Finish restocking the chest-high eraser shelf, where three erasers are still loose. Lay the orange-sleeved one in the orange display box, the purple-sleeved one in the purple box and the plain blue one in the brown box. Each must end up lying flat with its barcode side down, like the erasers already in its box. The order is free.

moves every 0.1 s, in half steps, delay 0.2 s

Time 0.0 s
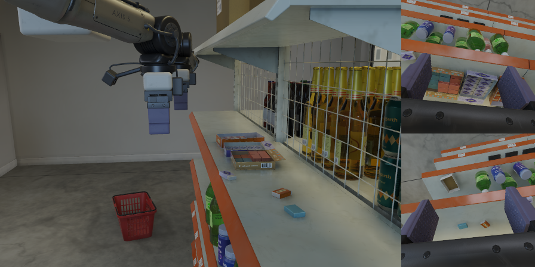C511 R479532425500600500491500600094e431465362 L485531510500600500491500600094e483498591

hold
R500504500 L500504500
R500514500e500514500 L500514500e500514500
R500528500e500528500 L500528500e500530500
R500542500e500540500 L500542500e500542500
R500550500e498550502 L500550500e498544502
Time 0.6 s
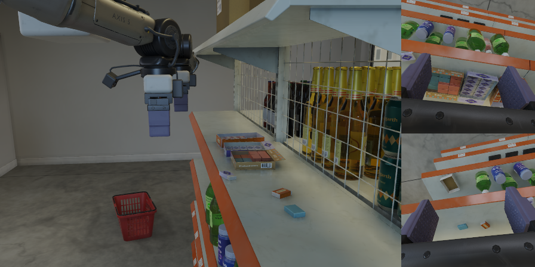C511 R479535425500600500491500600094e431468362 L485535510500600500491500600094e483501591

R500552500e498552502 L500552500e498544502
R498546500e498546500 L498546502e500544502
R500544500e500544500 L500544500e500546500
R500544500e500544500 L500544500e500546500
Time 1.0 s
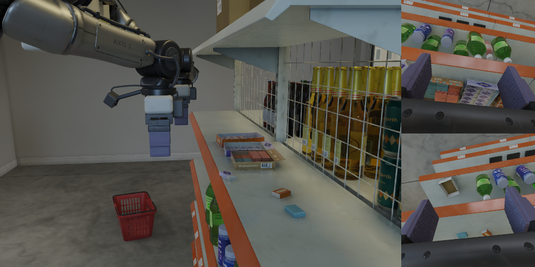C511 R479546425500600500491500600094e430478363 L484546510500600500491500600094e482510591

R500546500e500546500 L500546500e500546500
R500544500e500544500 L500544500e500544500
R500540500e502542500 L500540500e500542500
R500540500e502540500 L500540500e500542500
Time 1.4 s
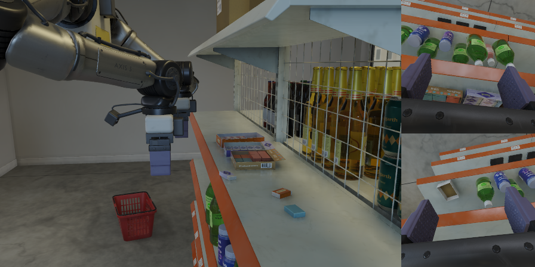C511 R479554425500600500491500600094e430488363 L485554510500600500491500600094e482520591

R500542500e500542500 L500542498e500542500
R500542500e500542500 L500542500e500542500
R500538500e502538498 L500538500e502540500
R500528500e504528496 L500528500e504538498
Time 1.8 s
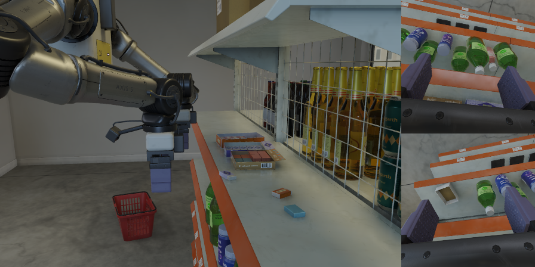C511 R479563425500600500491500600094e430496363 L485563510500600500491500600094e482529591

hold
hold
L500500500
R500504500
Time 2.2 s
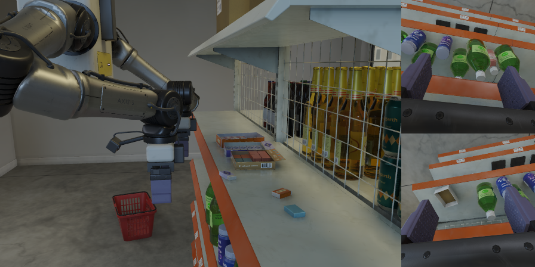C511 R479566425500600500491500600094e431499362 L485566510500600500491500600094e483533591

hold
R502502500500500500478
R516500498500498500500
R537500494
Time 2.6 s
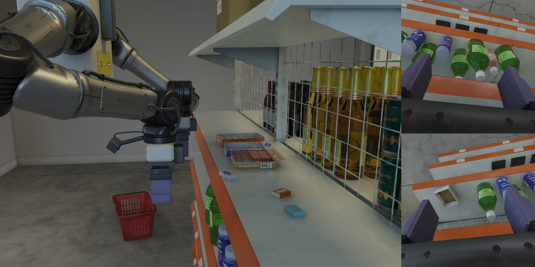C511 R480567425500600500491500600094e431500362 L485566510500600500491500600094e483533591

R566500488500494500500
R588502484500492500500
R603502482500490500500
R607502482500490500500
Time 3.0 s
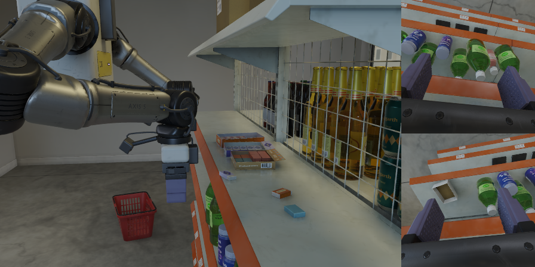C511 R492567422500600500487500599072e434509366 L484566510500600500491500600094e483533591

R607500480500490500500
R607500480500492498500
R607500480498492498500
R607502482498490500500
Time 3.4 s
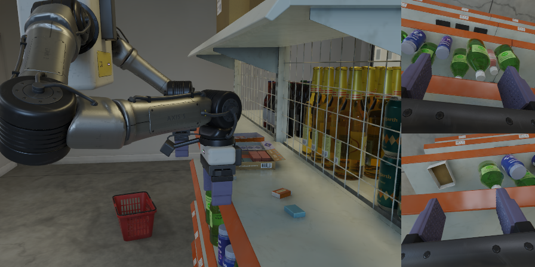C511 R514567419500600501481499598072e446520373 L484566510500600500491500600094e483533591

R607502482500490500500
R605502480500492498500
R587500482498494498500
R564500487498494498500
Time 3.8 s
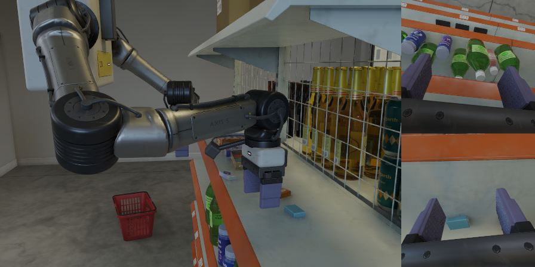C511 R538567415500600501473499596072e461525383 L485566510500600500491500600094e483533591

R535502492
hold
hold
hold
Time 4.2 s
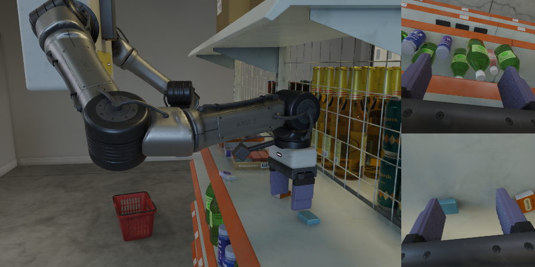C511 R545567413500600500471500596072e467525387 L485566510500600500491500600094e483533591

R509500489500502500482
R521502474
R535504456500504500500
R543508445500506500500
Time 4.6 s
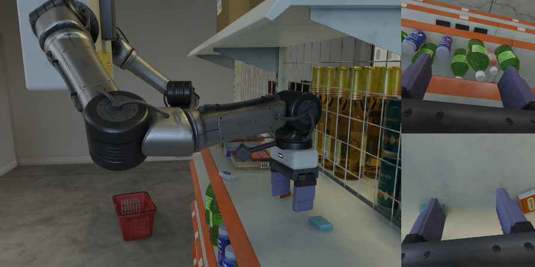C511 R547567410500600500472500596069e468525387 L485566510500600500491500600094e483533591

R539512446500508500500
R529518459
R517522478
R507524493498500500479
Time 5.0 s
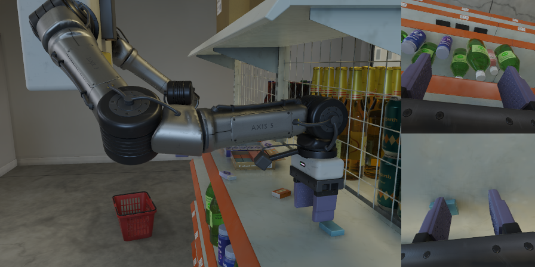C511 R555570400500600500476499597054e473523390 L485566510500600500491500600094e483533591

R500518500
R497518508
hold
R494518513504500500500
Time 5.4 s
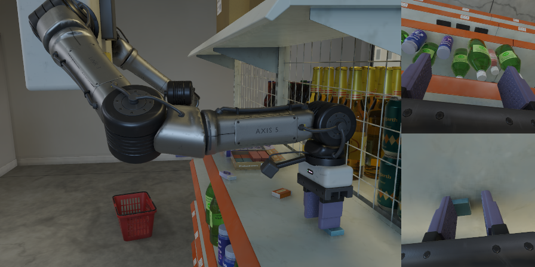C511 R555571398501600498477502597034e474523390 L485566510500600500491500600094e483533591

hold
hold
R497498512
R499480506504500502534
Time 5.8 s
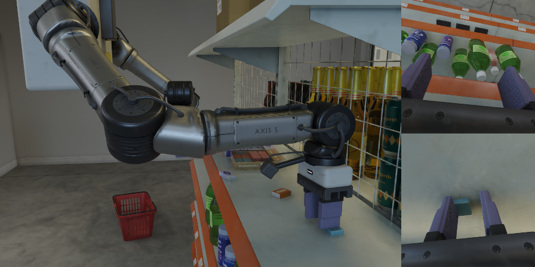C511 R555571398501600498477502597034e473523390 L485566510500600500491500600094e483533591

R505474493 L500500504
R511476475502502500500
R509490477
R506498487500502500500
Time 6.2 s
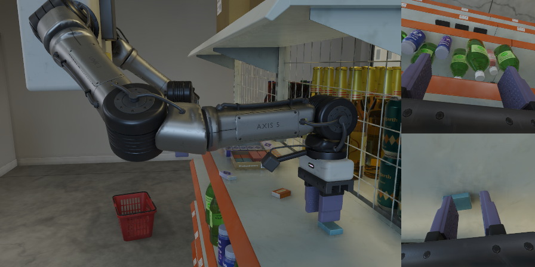C511 R556567397500600500477500597038e475522390 L485566510500600500491500600094e483533591

R503502494500502500500
hold
hold
hold
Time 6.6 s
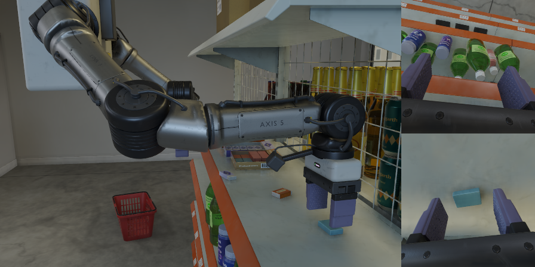C511 R557567395500600500479500598068e475521390 L485566510500600500491500600094e483533591

R506512501500496500486
R512522501500494500500
R510528501500494500500
R504526500
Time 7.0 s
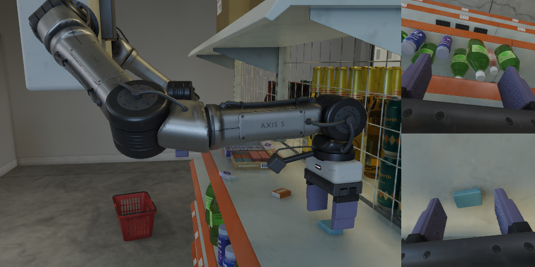C511 R558569395500600500476500597068e477521391 L485566510500600500491500600094e483533591

R500520500
R500510500500500500474
hold
hold
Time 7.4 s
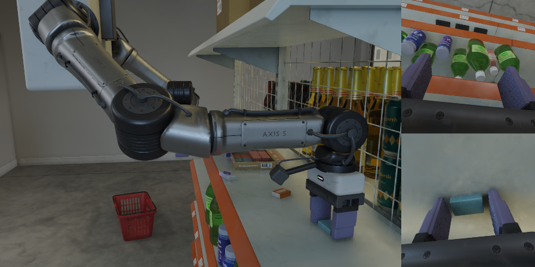C511 R559573395500600500475500597041e477523393 L485566510500600500491500600094e483533591

hold
hold
R500484500
R498466504500502500495
R492444517500504500500
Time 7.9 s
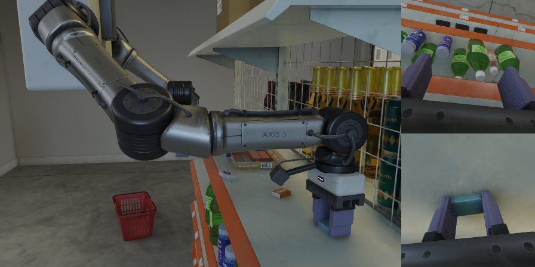C511 R559572395500600500475500597037e477522392 L485566510500600500491500600094e483533591

R485436539500506500500
R474452565500508500500
R466476587500508500500
R460496600500510502500
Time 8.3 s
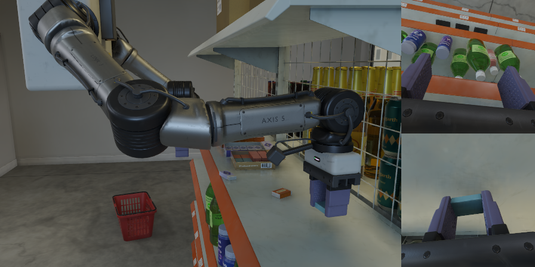C511 R557562400501600500478500598037e475521390 L485566510500600500491500600094e483533591

R460500602502510502500
R462502600502510500500
R462502598500510500500
R460504600500510502500e504518519
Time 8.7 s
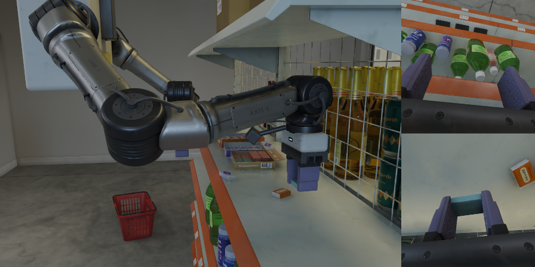C511 R548560423501600500486500599037e473527392 L485566510500600500491500600094e483533591

R462502600502510500500e511504513
R462500596502510500500e517496510
R463500592500508500500e521494513
R469500575500506502500e521492513
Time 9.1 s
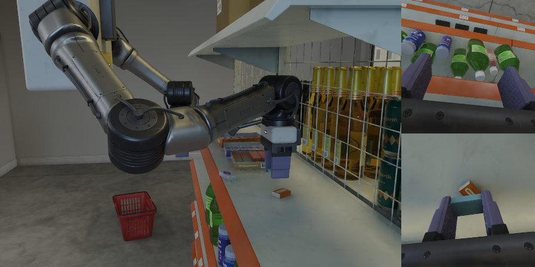C511 R540560443501600500493500600037e474529396 L485566510500600500491500600094e483533591

R480500554502506500500e514498514
R491500527
hold
hold
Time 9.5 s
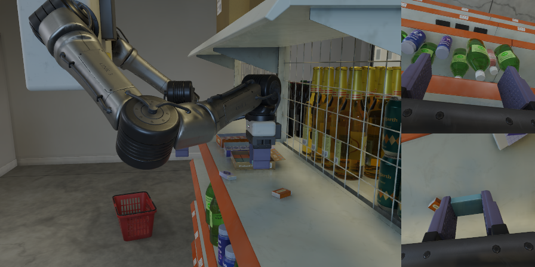C511 R535560455500600500497500600037e477528398 L485566510500600500491500600094e483533591

hold
hold
B500501500
B500508500
B500521500
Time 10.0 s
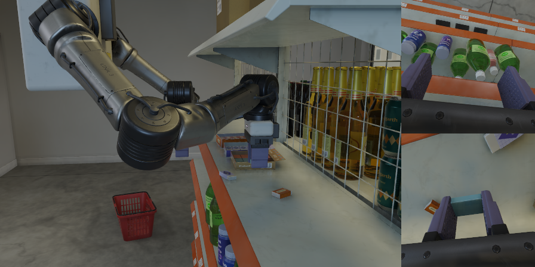C511 R535560455500600500497500600037e477529398 L485566510500600500491500600094e483533591

B500537500
B500550501
B500558501
B500561501
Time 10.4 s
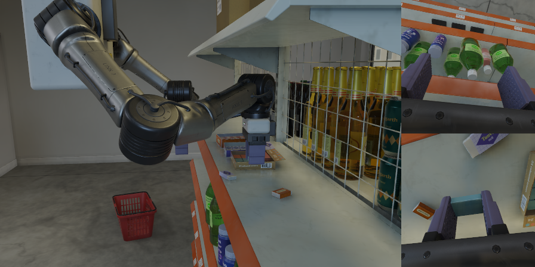C511 R533560471500600500497500600037e476529411 L483566527500600500491500600094e482533604

B501559500
B501552500
B500540500
B499525501
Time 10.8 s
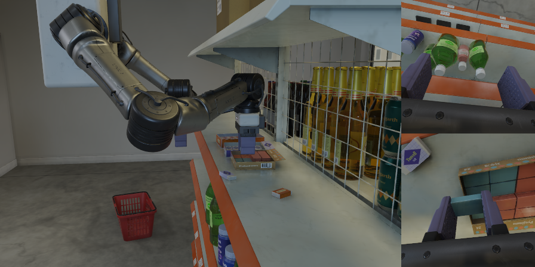C511 R532561495500600500497500600037e475529435 L482566551500600500491500600094e479533628

hold
hold
hold
hold
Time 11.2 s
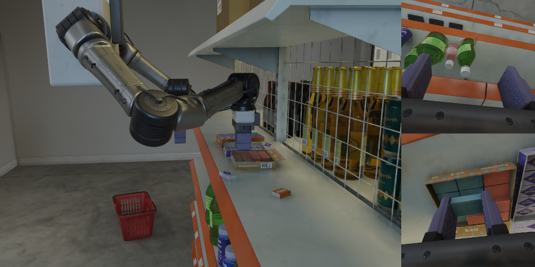C511 R531560499500600500497500600037e474529442 L481566554500600500491500600094e478533635

hold
hold
hold
R502514502
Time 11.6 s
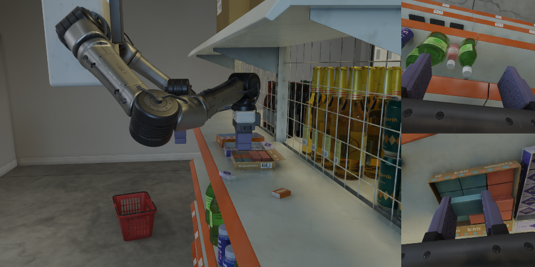C511 R531561499500600500497500600037e474529442 L481566554500600500491500600094e479533635

R505528505
R505536505
R504534500
R500530500
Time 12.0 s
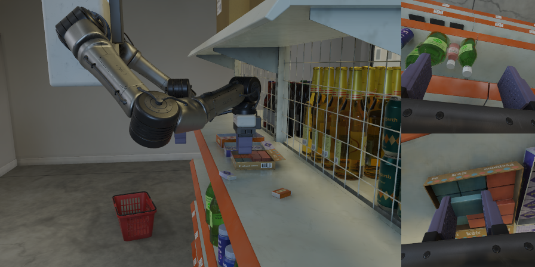C511 R532566499500600500497500600037e474530443 L481566554500600500491500600094e479533635

R498524500500500500511
hold
R500504500
hold
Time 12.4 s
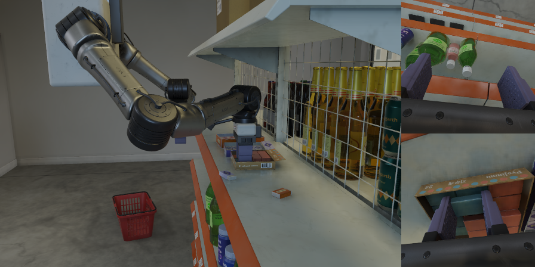C511 R532570499500600500497500600039e473532443 L481566554500600500491500600094e479533635

hold
hold
R500474500
R498452496500498502500
R486448468500488500500
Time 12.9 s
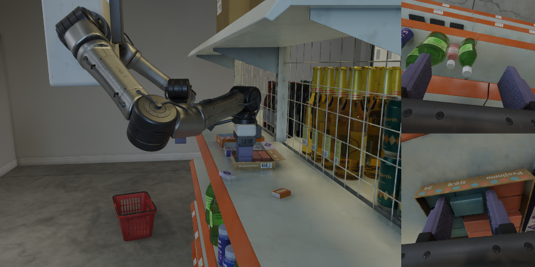C511 R532569499500600500497500600048e473531443 L481566554500600500491500600094e479533635

R467464440500478500538
R452482416500470500500
R448496409500466500500
R450508410500464500500
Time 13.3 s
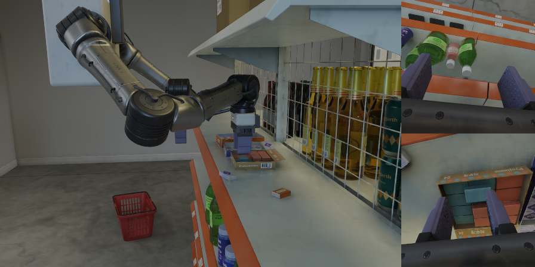C511 R526560489500600500483500599051e467525433 L481566554500600500491500600094e479533635

R454518416500466502500
R465530437500472502500
R480536463500480500500
R492526485500490500500
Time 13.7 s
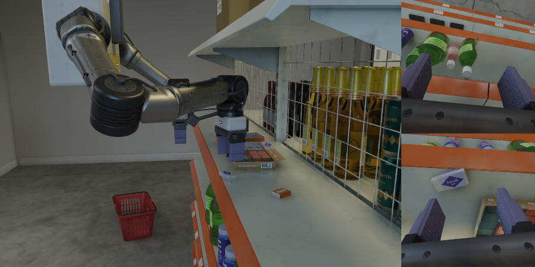C511 R517564472500600500461500592086e455516419 L481566554500600500491500600094e479533635

R498510496500496500500
hold
hold
R508512499500502500482
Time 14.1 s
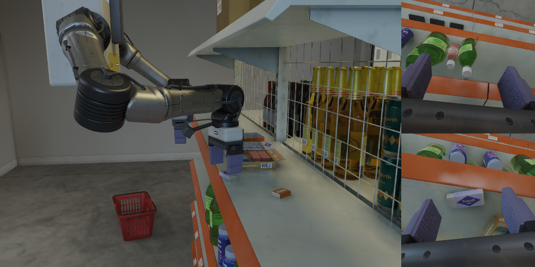C511 R516567470500600500456500590086e453516418 L481566554500600500491500600094e479533635

R516522500500504500500
R514528500
R506526501500502500465
R500520500
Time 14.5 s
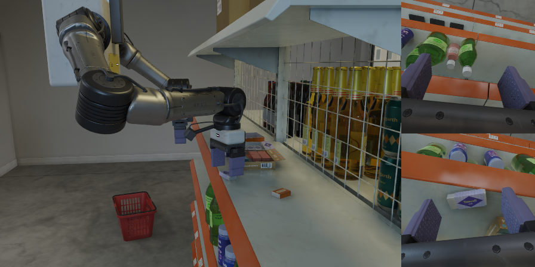C511 R518570470500600500457500590077e454518420 L481566554500600500491500600094e479533635

hold
R500502500
hold
hold
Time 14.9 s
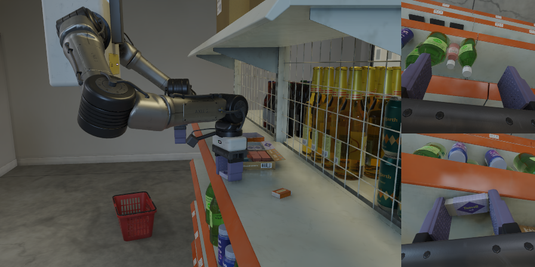C511 R518573470500600500458500591051e454519421 L481566554500600500491500600094e479533635

R500486500498500498500
R500468502498502498495
R506444519500506500500
R511434542500512500500
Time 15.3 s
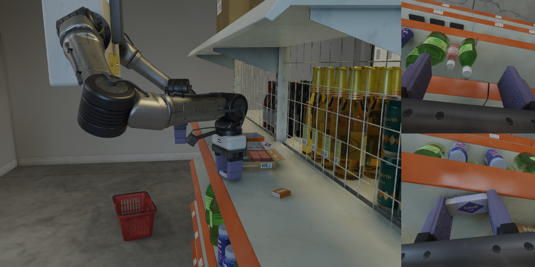C511 R518570470501600499458501591050e454518420 L481567554500600500491500600094e479533635

R518450573500516500500
R521476595500518500500
R522494605500518500500
R524500606500520500500
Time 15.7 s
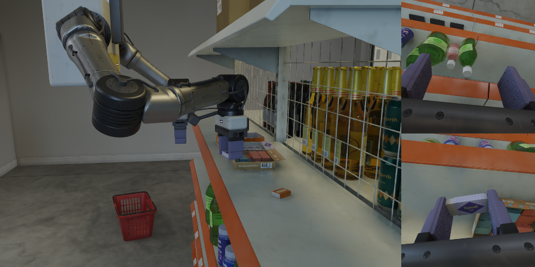C511 R521561483500600499468501595050e462522427 L481566554500600500491500600094e479533635

R524502604500520500500e559534579
R524502606500520500500e564514574
R524500606500520500500e564504574
R524500604502520500500e562496572
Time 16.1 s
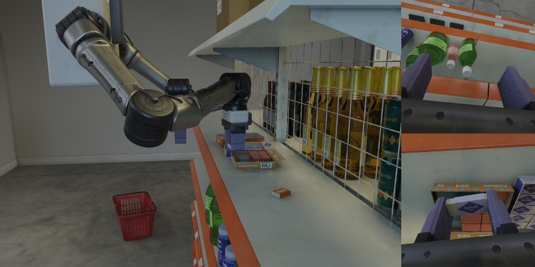C511 R526561505500600499482501598050e475529443 L481566554500600500491500600094e479533635

R524500604502518500500e555498577
R523500599500518498500e547504580
R519500581500514498500e538498567
R512500556500510500500e531486542
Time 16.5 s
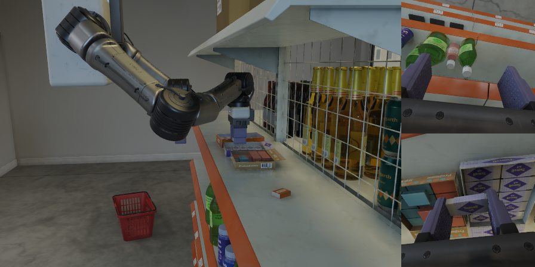C511 R531561526500600499495501600050e487529459 L481566554500600500491500600094e479533635

R507500527e518486518
hold
hold
hold
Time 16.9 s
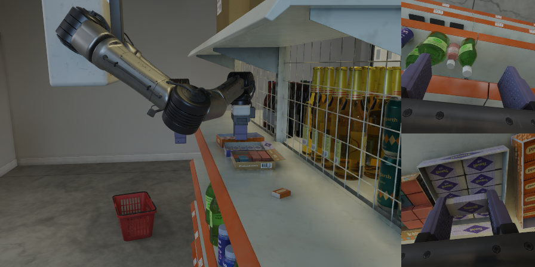C511 R533561534500600499500501600050e491527465 L481566554500600500491500600094e479533635

R500500500500502500500
hold
R502506500
R504520498502500500500
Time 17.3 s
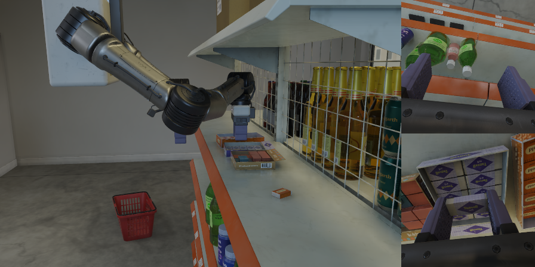C511 R532561534500600499501501600050e491527465 L481566554500600500491500600094e479533635

R506530499
R502536500
R502532500
R500526500
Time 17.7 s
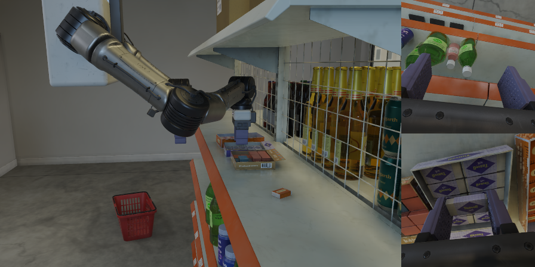C511 R533566534500600500501500600050e490529465 L481566554500600500491500600094e479533635

R500516500500500500512
hold
hold
R500500500
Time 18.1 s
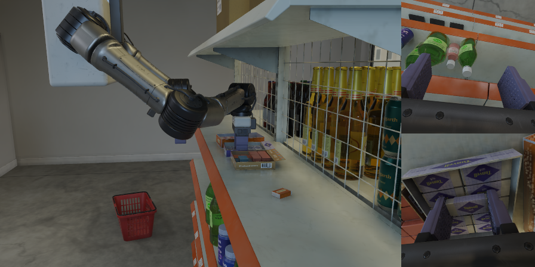C511 R533570534500600500501500600051e489530466 L481566554500600500491500600094e479533635

hold
hold
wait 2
R500476500
R501452494
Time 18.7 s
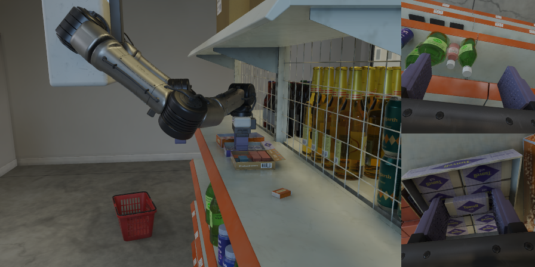C511 R533570534500600500501500600062e489530466 L481566554500600500491500600094e479533635

R506448462500510500500
R511462427500520500512
R512480401498526500500
R515494393500530500500
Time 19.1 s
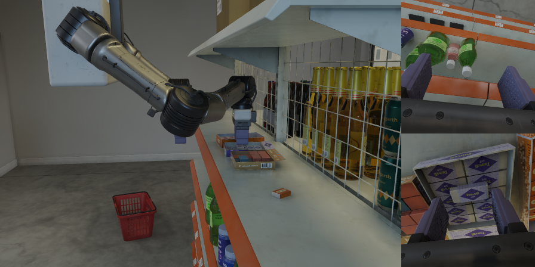C511 R534562529500600500505500600062e489527460 L481566554500600500491500600094e479533635

R515500389500530500500e464482427
R515502387500532500500e464478429
R515500387500532500500
R515502389500532500500
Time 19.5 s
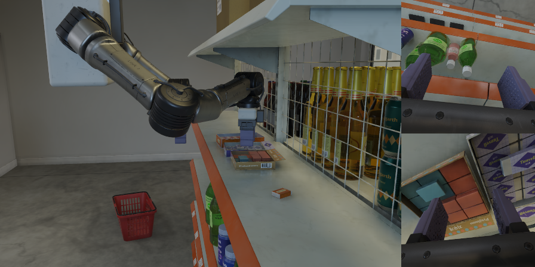C511 R538560504500600500529500596074e482523445 L481566554500600500491500600094e479533635

R513502389498530500500
R515502389498530500500
R515506389500532500500
R515510389500532500500
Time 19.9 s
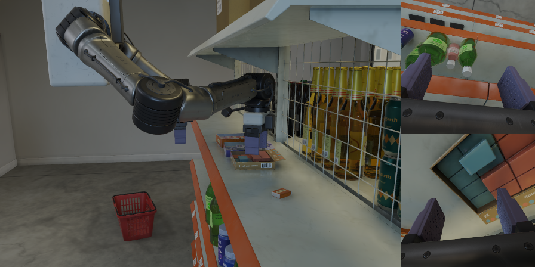C511 R541561481500600500549500587074e474519434 L481566554500600500491500600094e479533635

R513516389500532500500
R515518391500530500500
R515520391500530500500
R514520397500530500500e486484482
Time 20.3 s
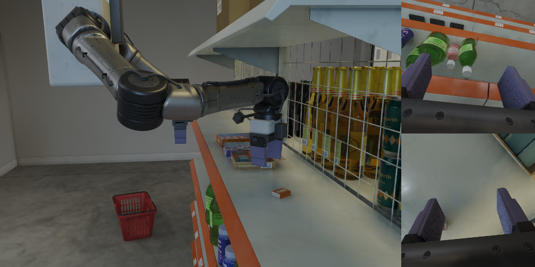C511 R543563461500600500566500575074e468516427 L481566554500600500491500600094e479533635

R510516415498524500500
R507510438498518500500
R504506468
hold
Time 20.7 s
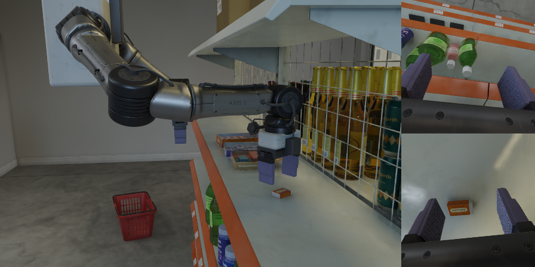C511 R546567440500600500580500561074e466514425 L481566554500600500491500600094e479533635

hold
hold
R501512492500504500482
R502522486500506498500
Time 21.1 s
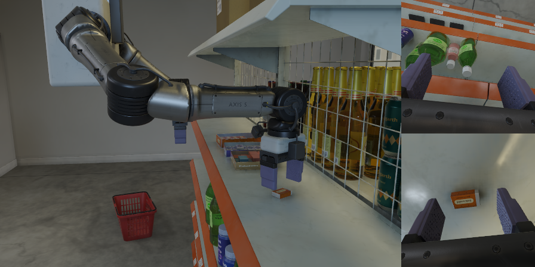C511 R546567439500600500580500560074e466514425 L481566554500600500491500600094e479533635

R501528488500506498500
R500526496
R500518500
R500510500500500500468
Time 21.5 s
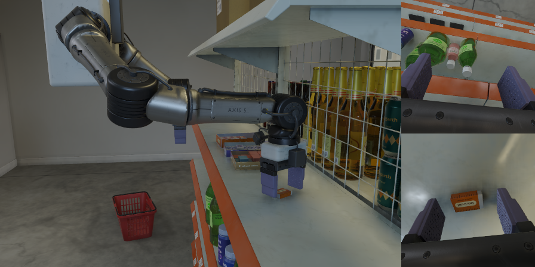C511 R546573437501600500582500557063e466516425 L481566554500600500491500600094e479533635

hold
hold
hold
hold
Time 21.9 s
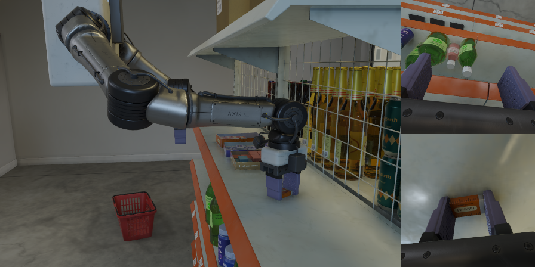C511 R546573437501600500582500557040e466516426 L481566554500600500491500600094e479533635

R500484502
R500466504500498502495
R499442522500490502500
R501432546500482500500
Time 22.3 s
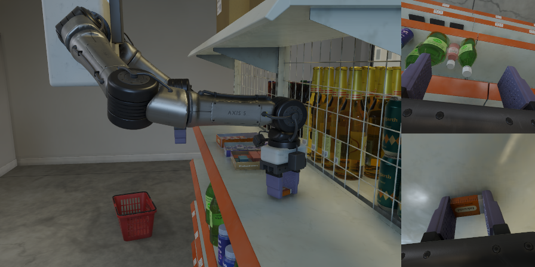C511 R546570437500600500582500557039e466515425 L481566554500600500491500600094e479533635

R499448578500478500500
R498476600500474500500
R497494614500472500500
R499500615500472500500
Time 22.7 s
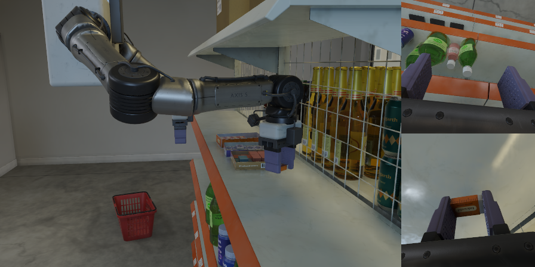C511 R546560454500600499571500571039e468514426 L481566554500600500491500600094e479533635

R499502613500472502500e536516538
R499502613502472502500
R499500613502474500500
R497500614500472500500
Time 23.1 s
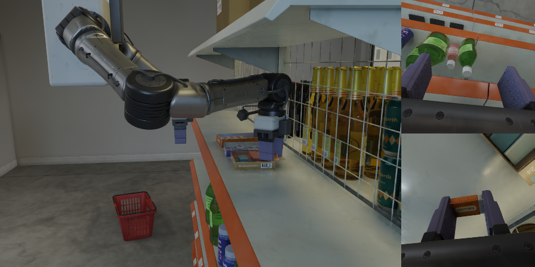C511 R546560478500600500555501583039e475518434 L481566554500600500491500600094e479533635

R497500614500472500500
R499500615500472500500
R499500613500474500500
R499500613500472500500
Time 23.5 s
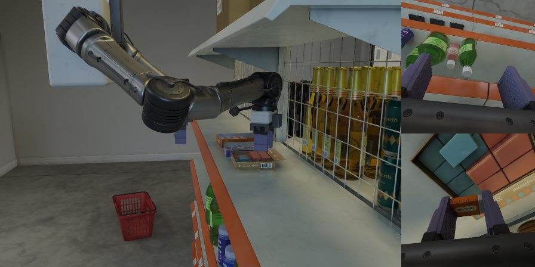C511 R545560501500600499538501593039e483522446 L481566554500600500491500600094e479533635

R497502612502472500500
R497500612502472500500
R497500612500472500500e537500579
R499500615500472500500e537496583
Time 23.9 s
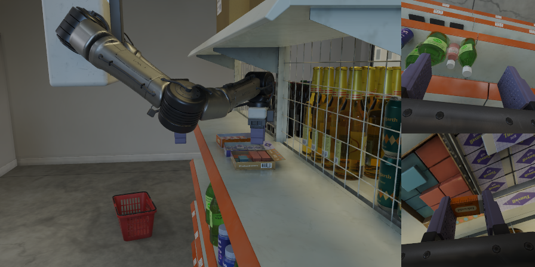C511 R544560522500600500521500598039e491525461 L481566554500600500491500600094e479533635

R499500615500474500500e532496586
R497500612500474500500e528496590
R497500612500472498500e523492591
R499500609502472498500
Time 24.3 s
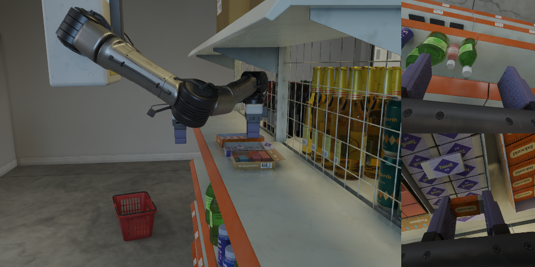C511 R544560545500600499502501600039e497524479 L481566554500600500491500600094e479534635

R500500589502478500500
R499500562500486500500
R498500530500492500500
R499500510
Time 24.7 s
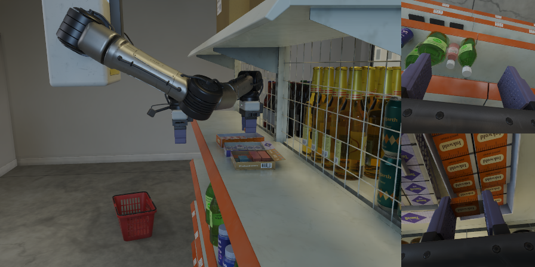C511 R544561564500600500486500599039e500522495 L481566554500600500491500600094e479533635

hold
hold
R517504506500502500500
R533512512
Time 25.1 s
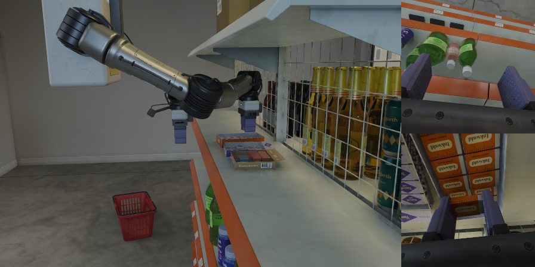C511 R543561565500600500484500599039e500522496 L481566554500600500491500600094e479533635

R531528512
R517544506
R506544501
R502532500500500500511
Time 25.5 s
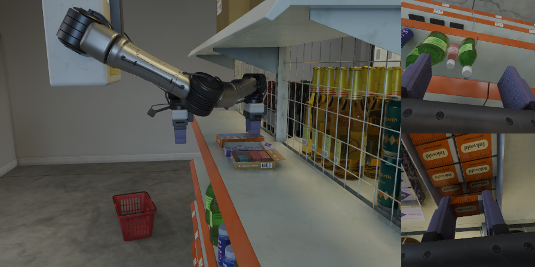C511 R549567567500600500485500599039e500521501 L481566554500600500491500600094e479533635

R502514502
hold
R500500500
hold
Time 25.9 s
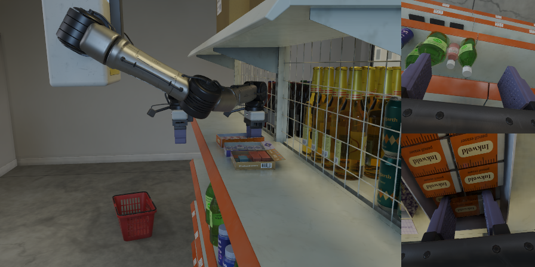C511 R549570568500600500485500599044e500523503 L481566554500600500491500600094e479533635

hold
hold
hold
R500474500
R498450496500500498500
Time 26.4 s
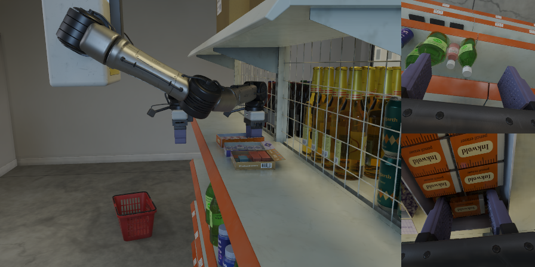C511 R549570567500600500485500599050e500523503 L481566554500600500491500600094e479533635

R486436478
R471444454500500500540e504494436
R456466432500500502540e492506412
R447486419500500500540e481516403
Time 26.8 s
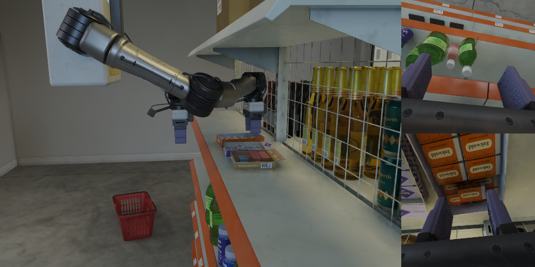C511 R546559563501600500485500599050e501521495 L481566554500600500491500600094e479533635

R442500413500502500540e472522400
R440502412500502502540
R442502413500500502534
R442502411
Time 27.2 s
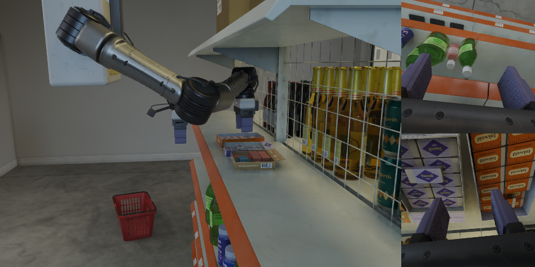C511 R535557546501600500486500599069e496524475 L481566554500600500491500600094e478533635

R440504410
R442504413
R442502415
R445500419
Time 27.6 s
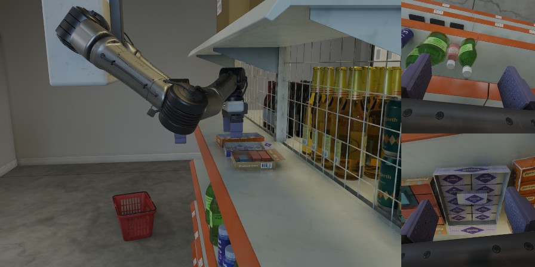C511 R523557528501600500485500599094e487526456 L481566554500600500491500600094e478533635

R455502434
R469502452
R485500476
hold
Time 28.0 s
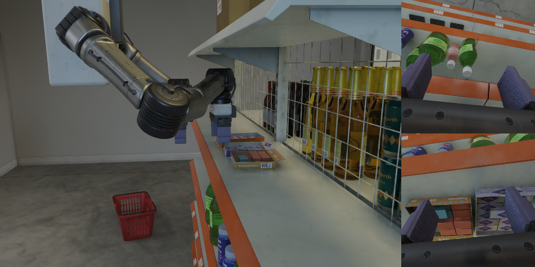C511 R513557513501600500485500599094e478524442 L481566554500600500491500600094e478533635

hold
hold
hold
hold
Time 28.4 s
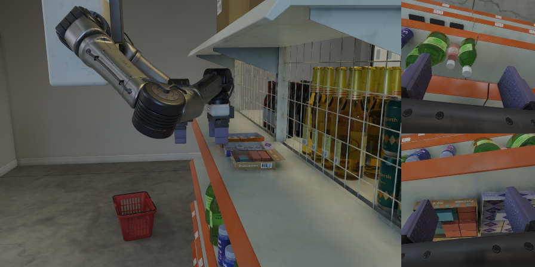C511 R513557513501600500485500599094e477524441 L481566554500600500491500600094e478533635

hold
hold
hold
hold
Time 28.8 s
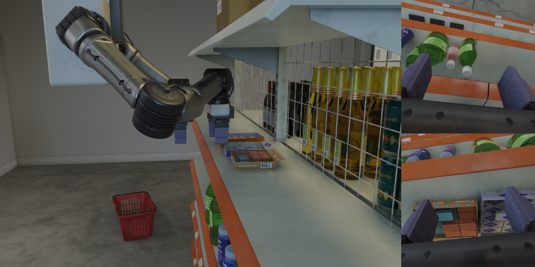C511 R513557513500600500485500599094e477524441 L481566554500600500491500600094e478533635

hold
hold
hold
hold
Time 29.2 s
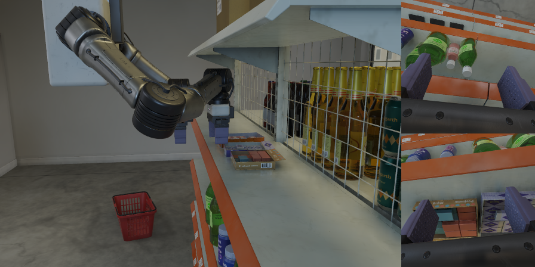C511 R513557513500600500485500599094e477524441 L481566554500600500491500600094e478533635

done
